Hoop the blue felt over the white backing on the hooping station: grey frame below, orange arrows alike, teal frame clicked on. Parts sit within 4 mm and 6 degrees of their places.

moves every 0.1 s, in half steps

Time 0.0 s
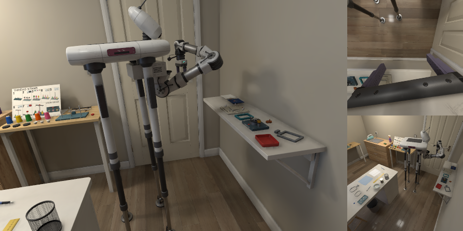C520 R507569635500600500463500593110e554536563

hold
B503497500
B511489500
B520480500
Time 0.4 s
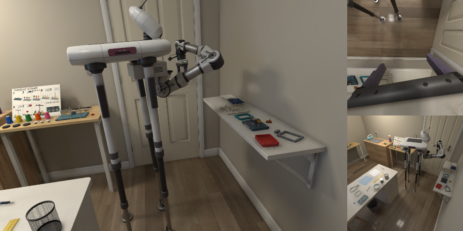C520 R508569634500600500463500593110e556536562

B525474500
B524476500
B516483500
hold
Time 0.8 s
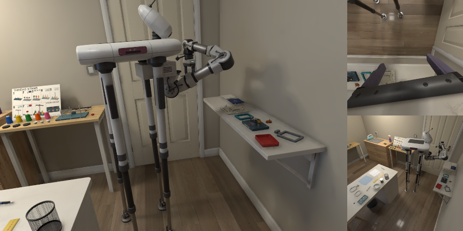C520 R522569628499600500463500593110e568536556

hold
hold
hold
hold
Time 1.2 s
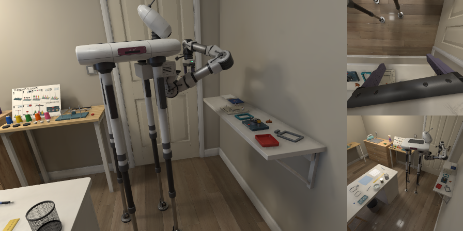C520 R521569628500600500463500593110e568536556

hold
hold
R506504492500502500490
R515512481500506500500
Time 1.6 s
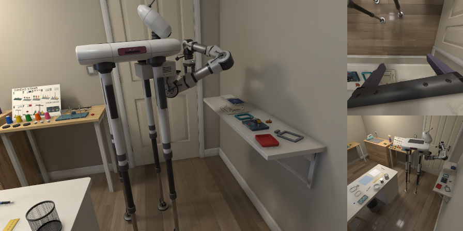C520 R521569628500600500463500593110e568537556

R533530455500512500500
R552546429500520500500e493552397
R568558409500524500500e464544353
R576562399500528500500e430528334
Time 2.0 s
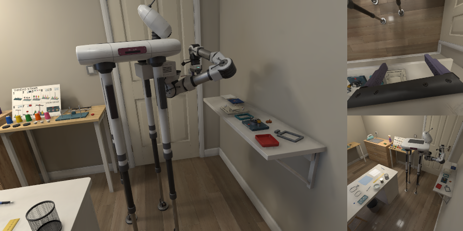C520 R533580612500600500477500597100e565545536

R575564396500528500500e413530340
R577566398500528500500e403534358
R578566396498528499500e393524378
R578564396498530499500e393526397
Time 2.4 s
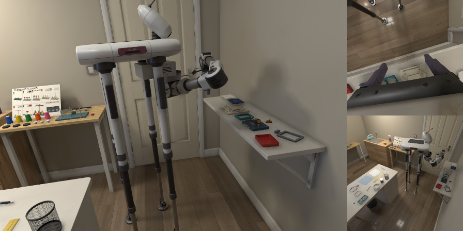C520 R547592594499600500495500600100e546552505

R577562395498530499500e407544418
R578560396500528497500e419558435
R580546397498528499500e425534450
R580528397498530499500e426496464
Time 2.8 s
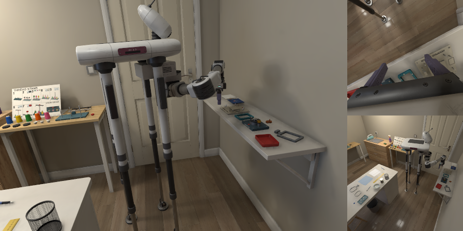C520 R565604569499600500519500598100e527561491

R581512396498530499500e439484477
R581504396498530499500
R581500396498530499500
R581498396498530499500
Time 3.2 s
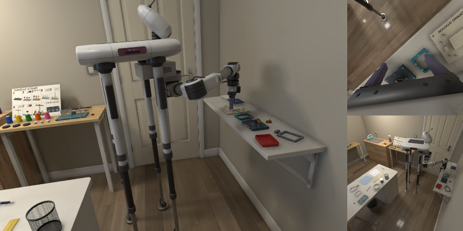C520 R579605550499600501537500593100e517560486

R581498396498528499500
R580498397498528499500
R581498396498530499500
R583498397498530499500
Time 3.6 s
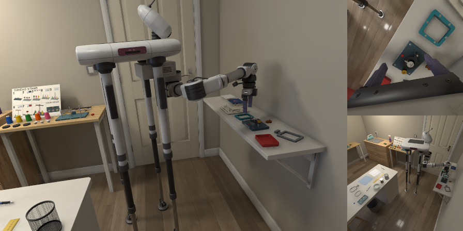C520 R597605526499600501558500582100e517561486

R583498397497530497500
R581498399497528497500
R581498399498528499500
R581500399498530499500
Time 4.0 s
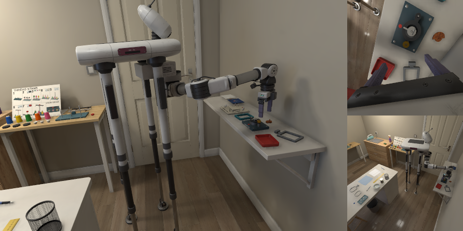C520 R612606504499600501573500568100e524561489

R583508400498530499500
R579520404498528499500
R565530422497522497500
R548534443497516497500
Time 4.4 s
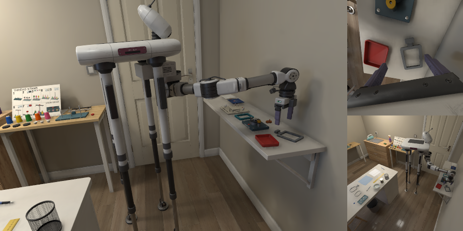C520 R626611486500600501584500554100e537563496

R528526471
R516516493498504499500
hold
R503500503
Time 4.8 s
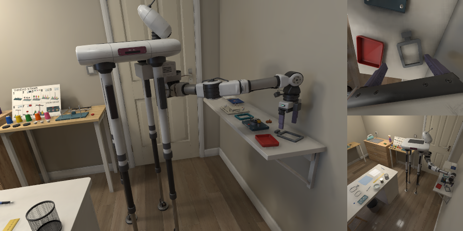C520 R629614483500600500586500551100e540565498

hold
hold
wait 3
R507504501500500500492
R514510501
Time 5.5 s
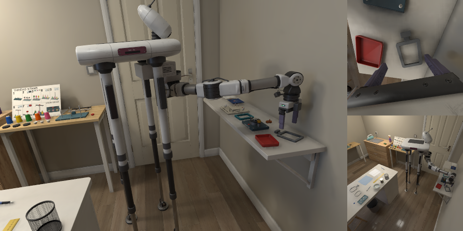C520 R630614484500600500586500551100e541565498

R523522503
R526536500500502500500
R520546501
R508552499
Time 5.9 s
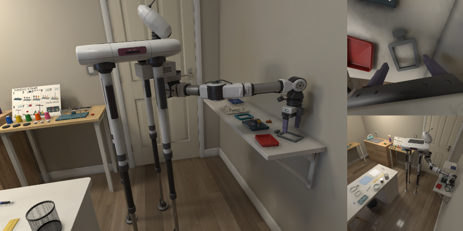C520 R634622484500600500586500551092e546568502

R502548501
R500544500
R500528500
R500516500
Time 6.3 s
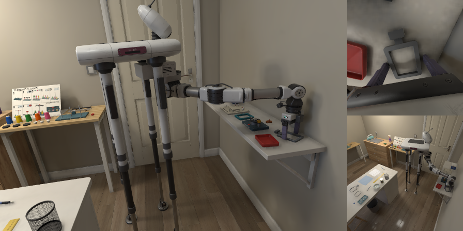C520 R634630484500600500586500551092e546573501

hold
R500502500
R500500500500500500482
hold
hold
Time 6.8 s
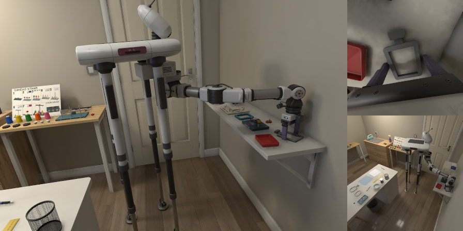C520 R634630484500600500586500551092e546573501

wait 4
R500500500500500500494
hold
hold
R500492500
R500482500
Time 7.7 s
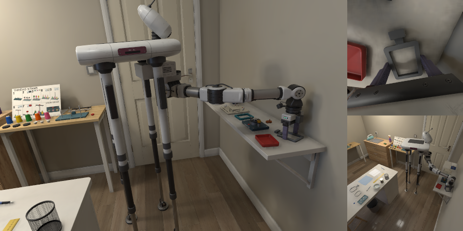C520 R634630484500600500586500551079e546573501

R499460504
R496444515
R486440543500504500500
R475452572500508500500
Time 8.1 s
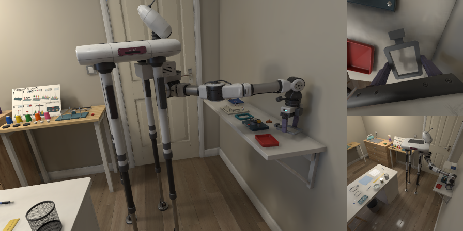C520 R633620488500600500587500550079e544568500

R467474599500510500500
R463492614502512501500
R461500622503512500500
R460500624503512500500
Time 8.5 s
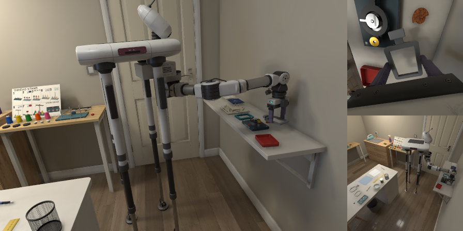C520 R627616507500600499590500544079e537565496

R460500624503512500500
R460500624502512501500
R460500624502512501500
R460500627502512501500e518502512
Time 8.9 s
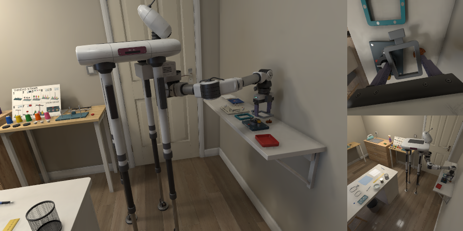C520 R617616535500600499594500535079e537564496

R460500624503512500500
R460502624503512500500
R461500622502512501500
R461500622502512501500
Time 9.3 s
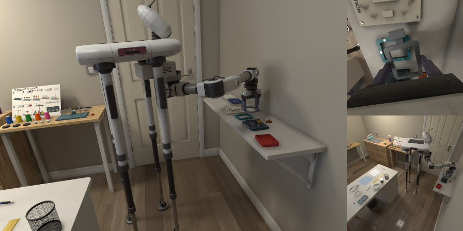C520 R610617557500600500596500528079e543564500

R461500622500512500500
R459500621501512498500
R461502620503510500500
R463506614502510501500
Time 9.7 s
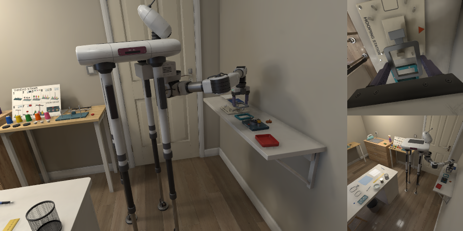C520 R602617583500600500598500519079e553562510

R470514592500508500500
R479518565500506500500
R488514534
R496508512
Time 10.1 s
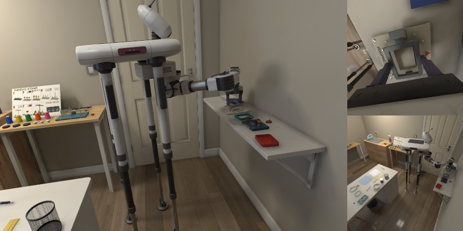C520 R596620600500600499599500514079e560562518

R499504502
hold
hold
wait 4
R501500498500502500500
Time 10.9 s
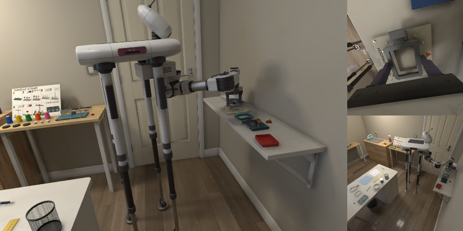C520 R596620601500600500599500514079e560562518

R503504497
R504510495500502500500
R502514494501502498500
R501520496
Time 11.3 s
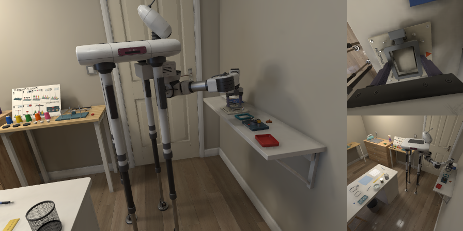C520 R597622600500600500599500512079e560563518

R500522497
R500522500
R500518500
R499512502
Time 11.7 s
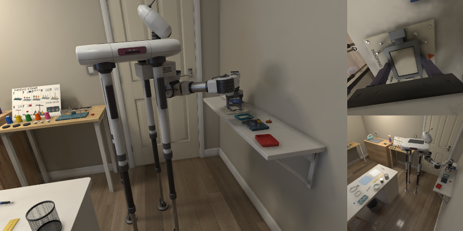C520 R597627599500600500599500512079e560565517

R500506500
R500504500
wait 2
R500504500500500500515
hold
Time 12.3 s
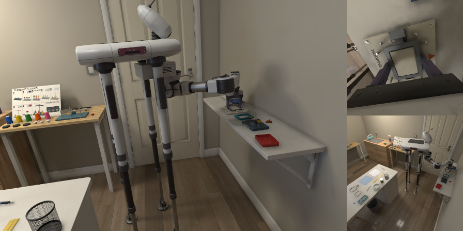C520 R597627599500600500599500512079e560565518

hold
hold
hold
hold
R499498502
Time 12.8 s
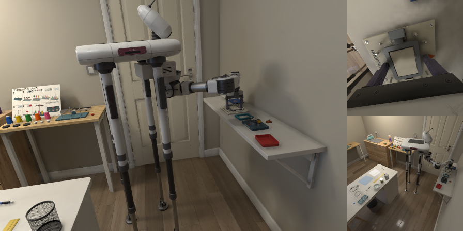C520 R597627599500600500599500512094e560565518

R499490502
R501470506
R502450517
R507448546500500500510
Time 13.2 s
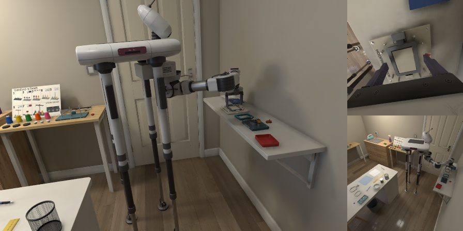C520 R597620602500600500599500512094e560562519

R512460581
R514478611500498500500
R515492625
R517498632501498498500
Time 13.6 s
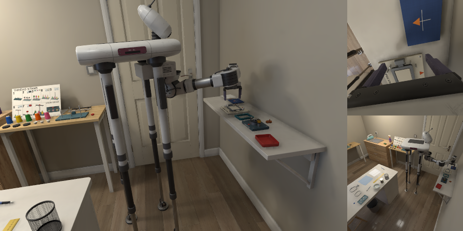C520 R599616622499600500599501513104e570559537

R518500635501496498500
R516500633
R516502633
R518500635500498497500
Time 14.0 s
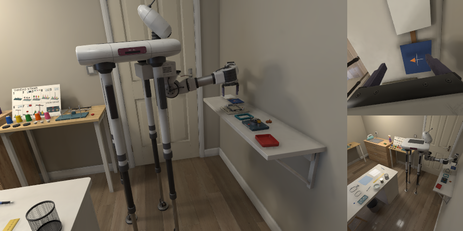C520 R603616649499600500599501515104e576560564

R518500635
R517504629501496498500
R516512618
R513520592
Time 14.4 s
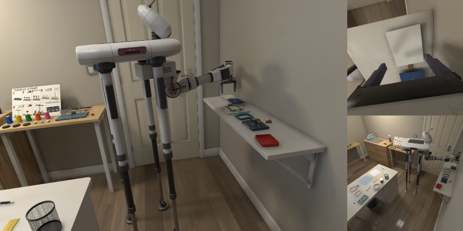C520 R606617679499600500599501517104e574562592

R509530559
R507528526
R504522508
R502512501
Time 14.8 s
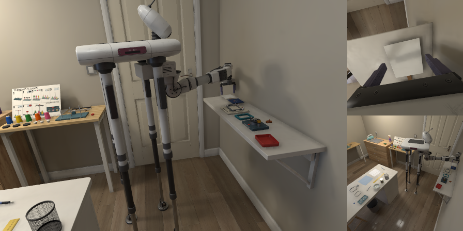C520 R607622684500600500599500517104e572565602

hold
hold
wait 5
R500500497
R501502493
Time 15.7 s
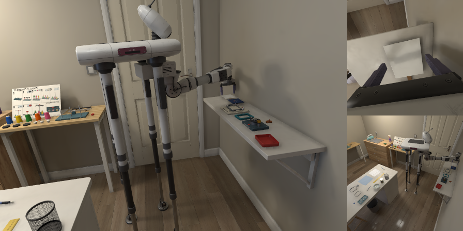C520 R607622684500600500599500517104e572566601

R502510488500502500500
R502518488
R502524491
R501526496
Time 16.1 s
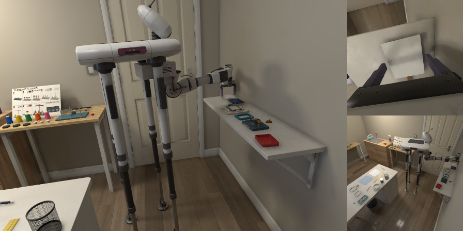C520 R608625682500600500599500516104e573567599

R500520500
R499512502
hold
hold
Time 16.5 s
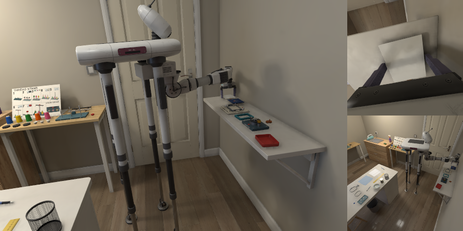C520 R607628682500600500599500516104e573568599

R500500500500500500491
hold
hold
hold
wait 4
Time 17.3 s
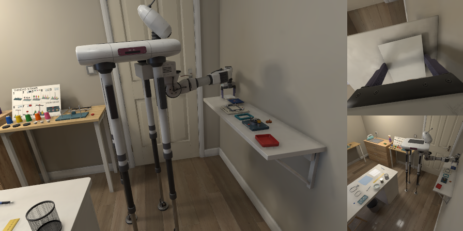C520 R607628682500600500599500516096e573568599

R500492500
R501482498
R499462494
R498446483
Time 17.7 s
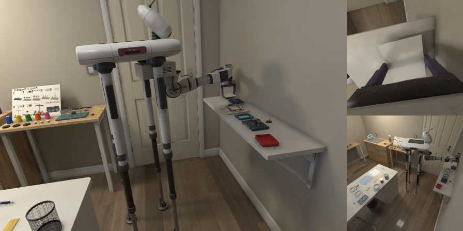C520 R607623681500600500599500516096e573566598

R494446457500502500500
R492460424
R487480398
R485494381e514494373
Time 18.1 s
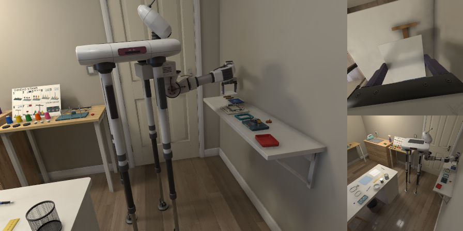C520 R605616664501600500599499515096e576561583

R483500374499502502500
R483500371
R483502371
R483502371500502503500
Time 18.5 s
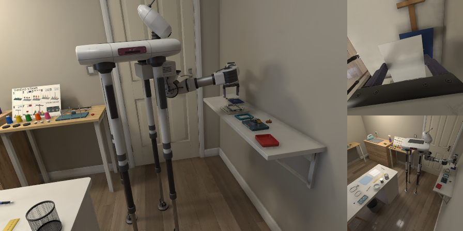C520 R602616638501600500599499514096e575560555

R483500371
R483502371
R482508373
R484514379499502502500
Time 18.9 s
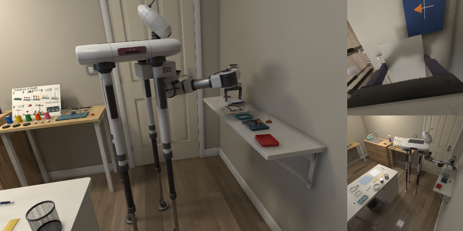C520 R598617612500600500599500513096e567560530

R488522403
R491526431e467522443
R494522462
R498514486
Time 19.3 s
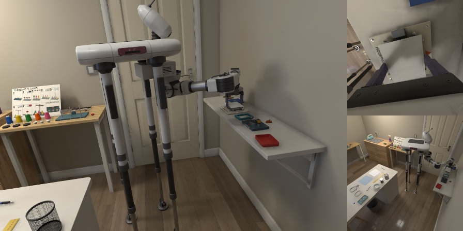C520 R597621599500600500599500513096e560563517

R500506497
R500502500
hold
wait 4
R500502500
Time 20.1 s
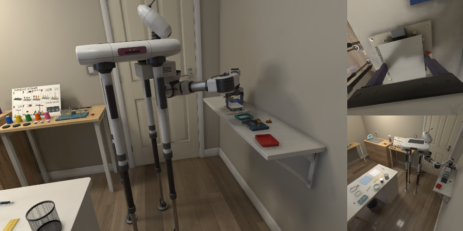C520 R597622599500600500599500513096e560563517

R499504502
R500510503
R500514503
R500516500
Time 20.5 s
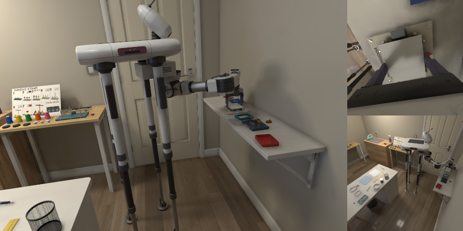C520 R597624599500600500599500513096e560564518

R500516500
R500512500
R500506500
hold
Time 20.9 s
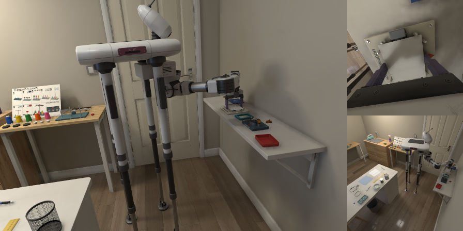C520 R597626599500600500599500513096e560565518

hold
R500500500500500500508
hold
hold
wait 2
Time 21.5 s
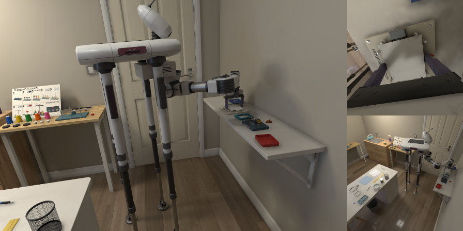C520 R597626599500600500599500513104e560565517

hold
R500496500
R500490500
R502476504
R504460508
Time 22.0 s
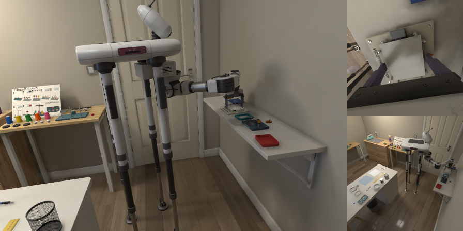C520 R597624600500600500599500513104e560564518

R510454529
R522464559500502500500
R532478587
R539492605
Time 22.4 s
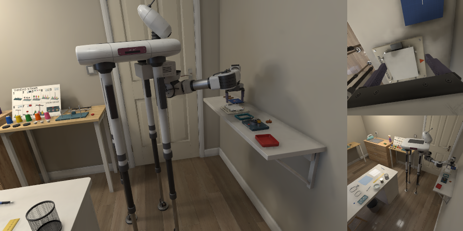C520 R601616611500600500599500512104e566560528

R541500615501502498500
R541502618
R539506611
R536514598
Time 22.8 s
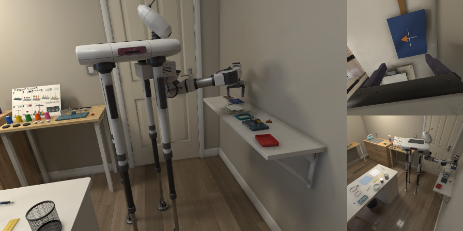C520 R609616634499600500599501511104e575561551

R528522574501502498500
R515528542
R506526518
R503518505
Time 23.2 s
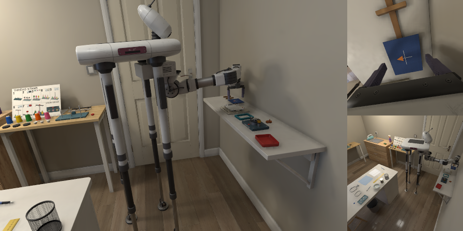C520 R613621645500600500600500510104e577564562

R502510501
hold
hold
hold
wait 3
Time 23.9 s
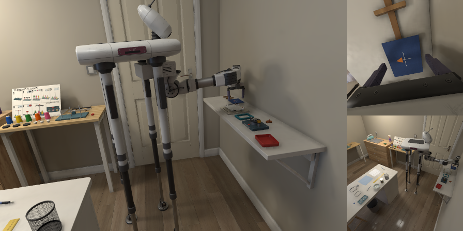C520 R613622645500600501600500510104e577564562

hold
R498504499
R498508499
R498516499500502500500
R498524499
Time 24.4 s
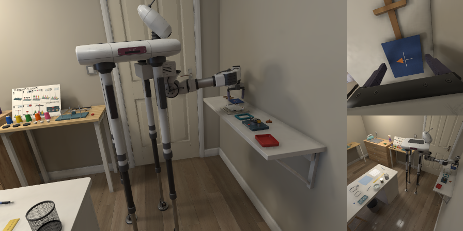C520 R613624645500600501600500509104e577565562

R500522497
R501516498
hold
hold
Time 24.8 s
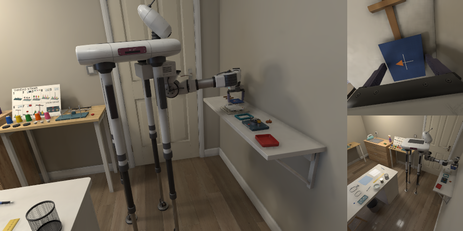C520 R613628644500600500600500509104e577567562

R499500502500500500490
hold
hold
hold
hold
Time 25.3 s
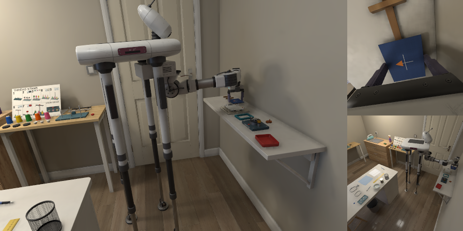C520 R613628645500600500600500509096e577567562

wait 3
R500492500
R498480499
R497460497500506500500
R493446492500514500500
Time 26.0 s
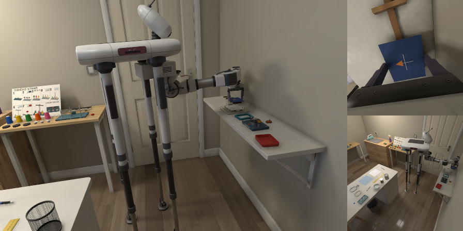C520 R612624644500600501600500508096e577565561

R486450479500536500500
R481466467500562500500
R478484454500584500500
R477496448500598500500
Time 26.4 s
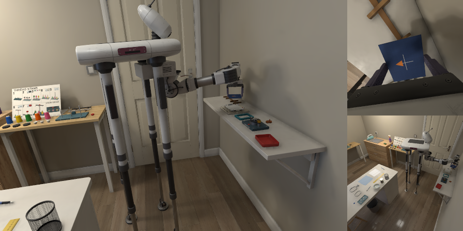C520 R609616638500600500595500468096e575559555

R477500446502604501500
R476500447502604501500
R477500446500604500500
R478500447500604500500
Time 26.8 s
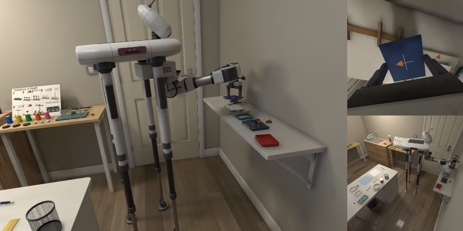C520 R604616627500600500548500412096e571555543

R480500448500604500500
R481500447502604501500
R483500448502604501500
R486500448500604500500
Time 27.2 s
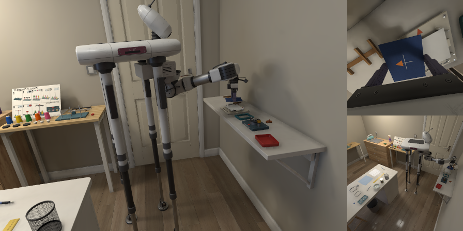C520 R600616616500600500476500403096e566549533

R486500448500604500500e471478459
R486500448500604500500e471486456
R487504449500602500500e475508454
R489508453500598500500e477508461
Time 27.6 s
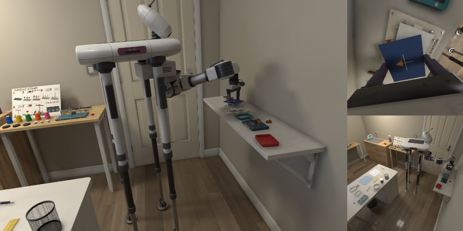C520 R597616605500600500417500445096e560547524

R493518461500580500500
R497522472500558500500
R501520486500532500500
R504512495500512500500
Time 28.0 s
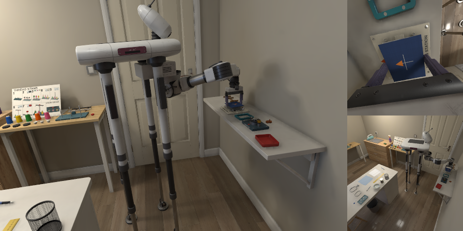C520 R596620599500600500401500486096e557547520

R501506498
R500502500500500500500
R500500500
hold
hold
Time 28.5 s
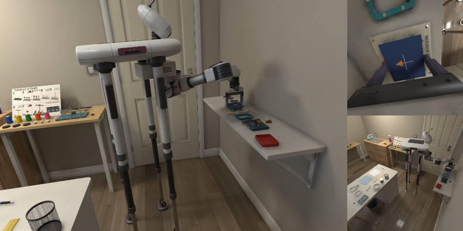C520 R596621599500600500401500487096e557547520

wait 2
R500502503
R500506503
R500512503500502500500
R500516503
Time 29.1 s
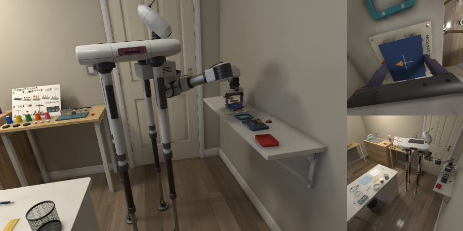C520 R597622599500600500401500488096e557548520

R499516502
R500510500
R500504500
hold
hold
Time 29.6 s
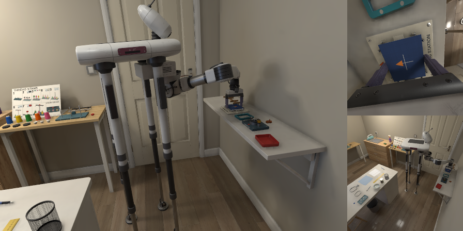C520 R596624600500600500401500488096e558549520

R500500500500500500508
hold
hold
hold
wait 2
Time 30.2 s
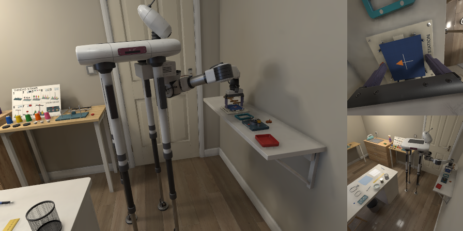C520 R596624600500600500401500488104e558549520

R500496500
R500490500
R501478498500498500500
R502464494500492500500
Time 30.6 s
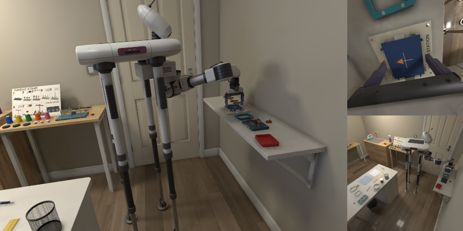C520 R597621599500600500401500487104e557548520

R502462481500476500496
R504472463500454500500
R509486443499432502500
R511494432499414502500e469528449
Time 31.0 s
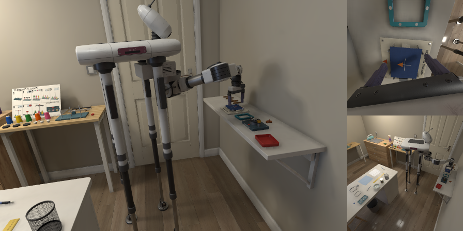C520 R598616591500600500413500451100e553547515

R512498425499406502500e466534447
R511500422500402500500
R511502422500402500500
R511502422499400502500
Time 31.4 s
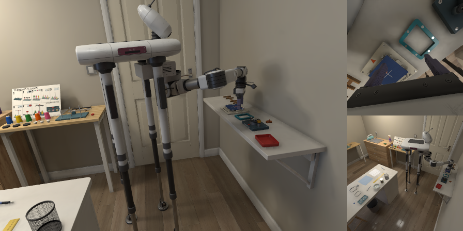C520 R600616575500600501464501407100e546554505

R510506426497406500500
R511512435498418499500
R508520452500438500500
R504528473499464502500
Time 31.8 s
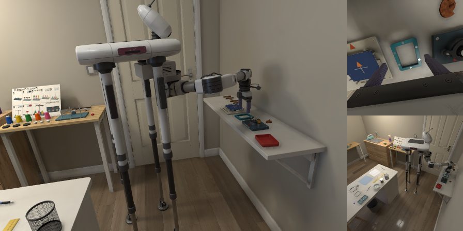C520 R602618563500600500513500401100e539559498

R502528488500484500500
R500518497500494500500
R500508500
Re501510498
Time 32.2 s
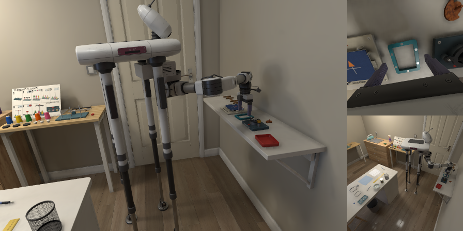C520 R602622562500600500521500402100e539561498

R500502500
hold
hold
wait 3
R498504499500502500492
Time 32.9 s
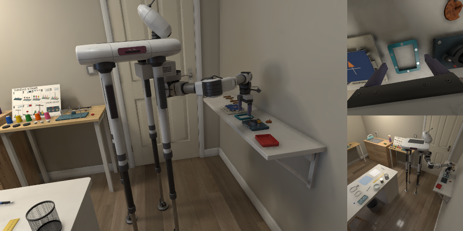C520 R602623562500600500520500402100e539562497

R497510497
R497522497500502500500
R497532500500502500500
R500530500
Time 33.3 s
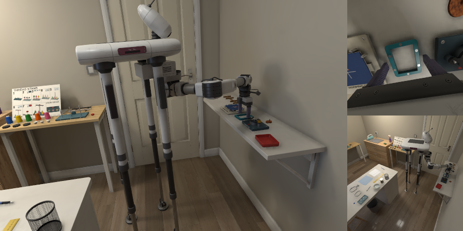C520 R601628561500600500519500402092e539564497

R500520500
hold
hold
R500500500
R500500500500500500482
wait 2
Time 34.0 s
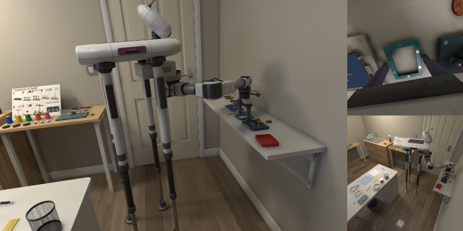C520 R601629561500600500519500402092e539565497

hold
hold
hold
hold
R500500500500500500493
R500500500500500500504
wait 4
R500494500
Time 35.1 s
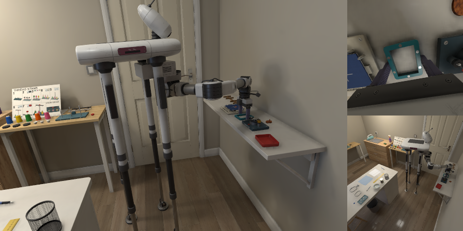C520 R601629561500600500519500402079e539565497

R500482500
R500460503500496500500
R500444510500488500500
R496444530500466500500
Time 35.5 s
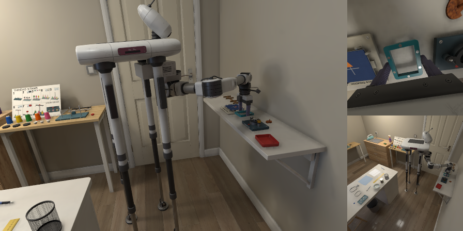C520 R601622562500600500522500403079e539562497

R493454551500444500500
R491474569500422500500
R492490581500408500500
R490500587500402500500
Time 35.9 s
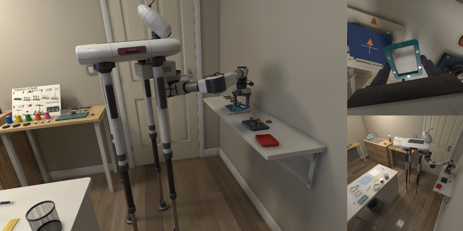C520 R600616575500600500568500426079e546560503

R490500587500402500500
R488502585500404500500e549518547
R487506580500408500500
R490514564500426500500
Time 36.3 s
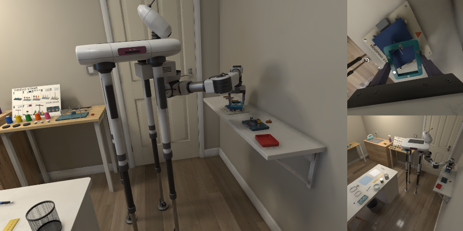C520 R598616591500600500598500479079e556563513

R495516545500448500500
R497514523500472500500
R498508509500488500500
hold
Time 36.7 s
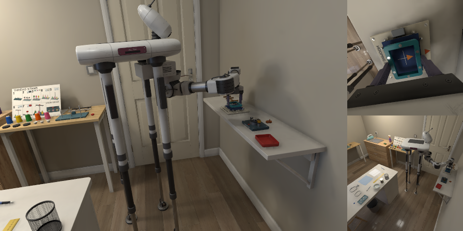C520 R597619599500600500599500512079e559565517

hold
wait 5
R500502500
R500504500500498500500
R500510500
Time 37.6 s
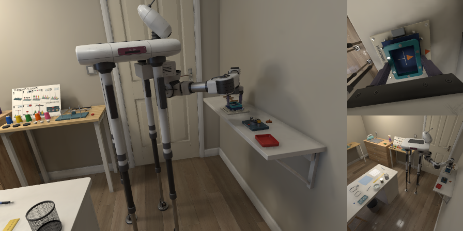C520 R597620599500600500599500513079e559565517

R500516500
R500514500
R500510500
R500506500
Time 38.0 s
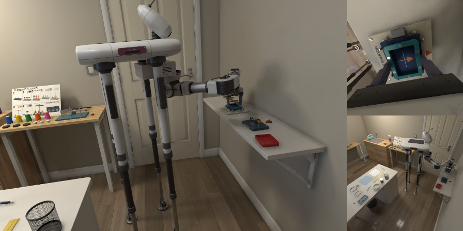C520 R597622599500600500599500513079e560566517

R500504500
R500506500
hold
R500506500
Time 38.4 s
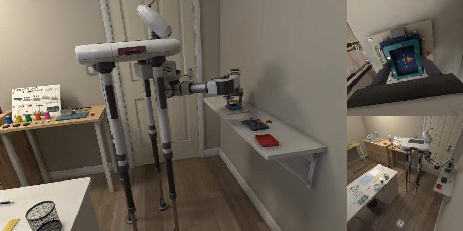C520 R597623599500600500599500513079e560567517

hold
R500504500
R500502500
R500498500
R500494500
hold
R500494500
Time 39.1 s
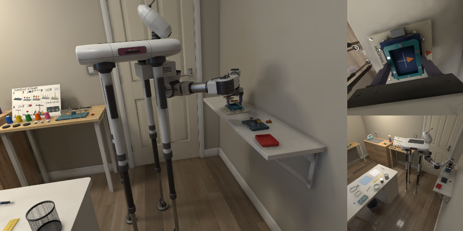C520 R597622599500600500599500513079e560566517

hold
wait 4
R500502500
R500504500
R500506500
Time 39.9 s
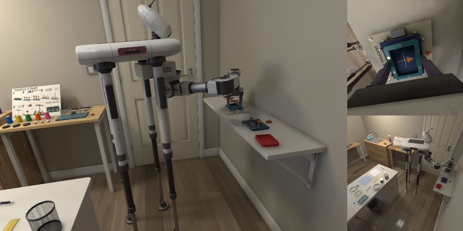C520 R597622599500600500599500513079e560566517

R499506502500500500515
hold
hold
R500502500
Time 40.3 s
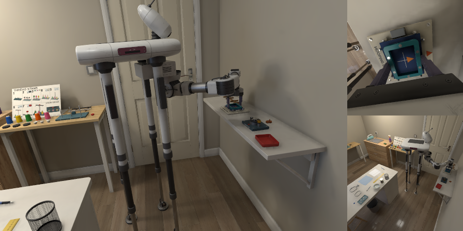C520 R597623599500600500599500513086e560566517

hold
hold
hold
R500494500
R500486500
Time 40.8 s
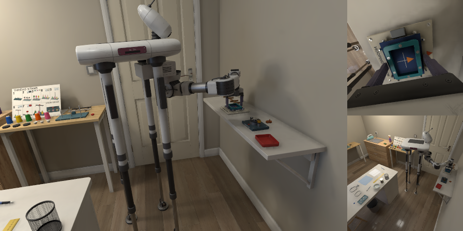C520 R597623599500600500599500513094e560566517

R500466500
R500446500500500500516
R493430497
R484422495
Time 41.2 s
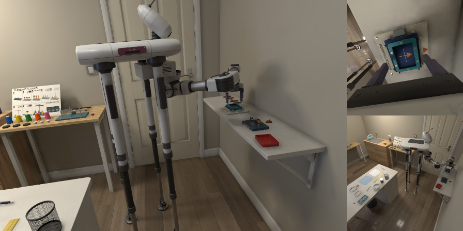C520 R596613599500600500599500513094e559561517

R472430493
R468446492
R474468494
R485486496
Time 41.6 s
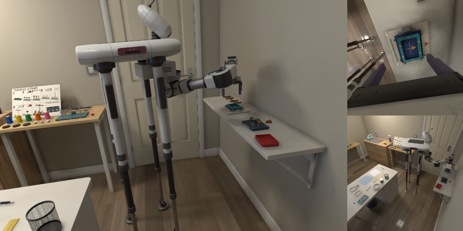C520 R590601597500600500599500513110e556555515

hold
R498500499
hold
hold
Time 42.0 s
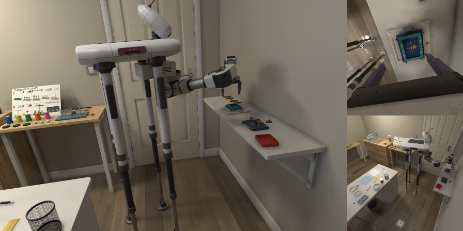C520 R589601597500600500599500513110e555555514

hold
hold
hold
hold
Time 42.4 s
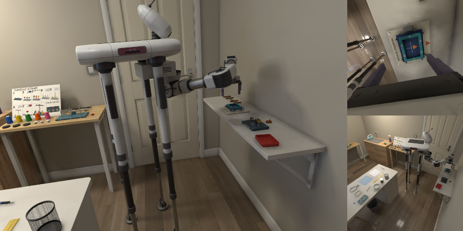C520 R589601597500600500599500513110e556555514

done
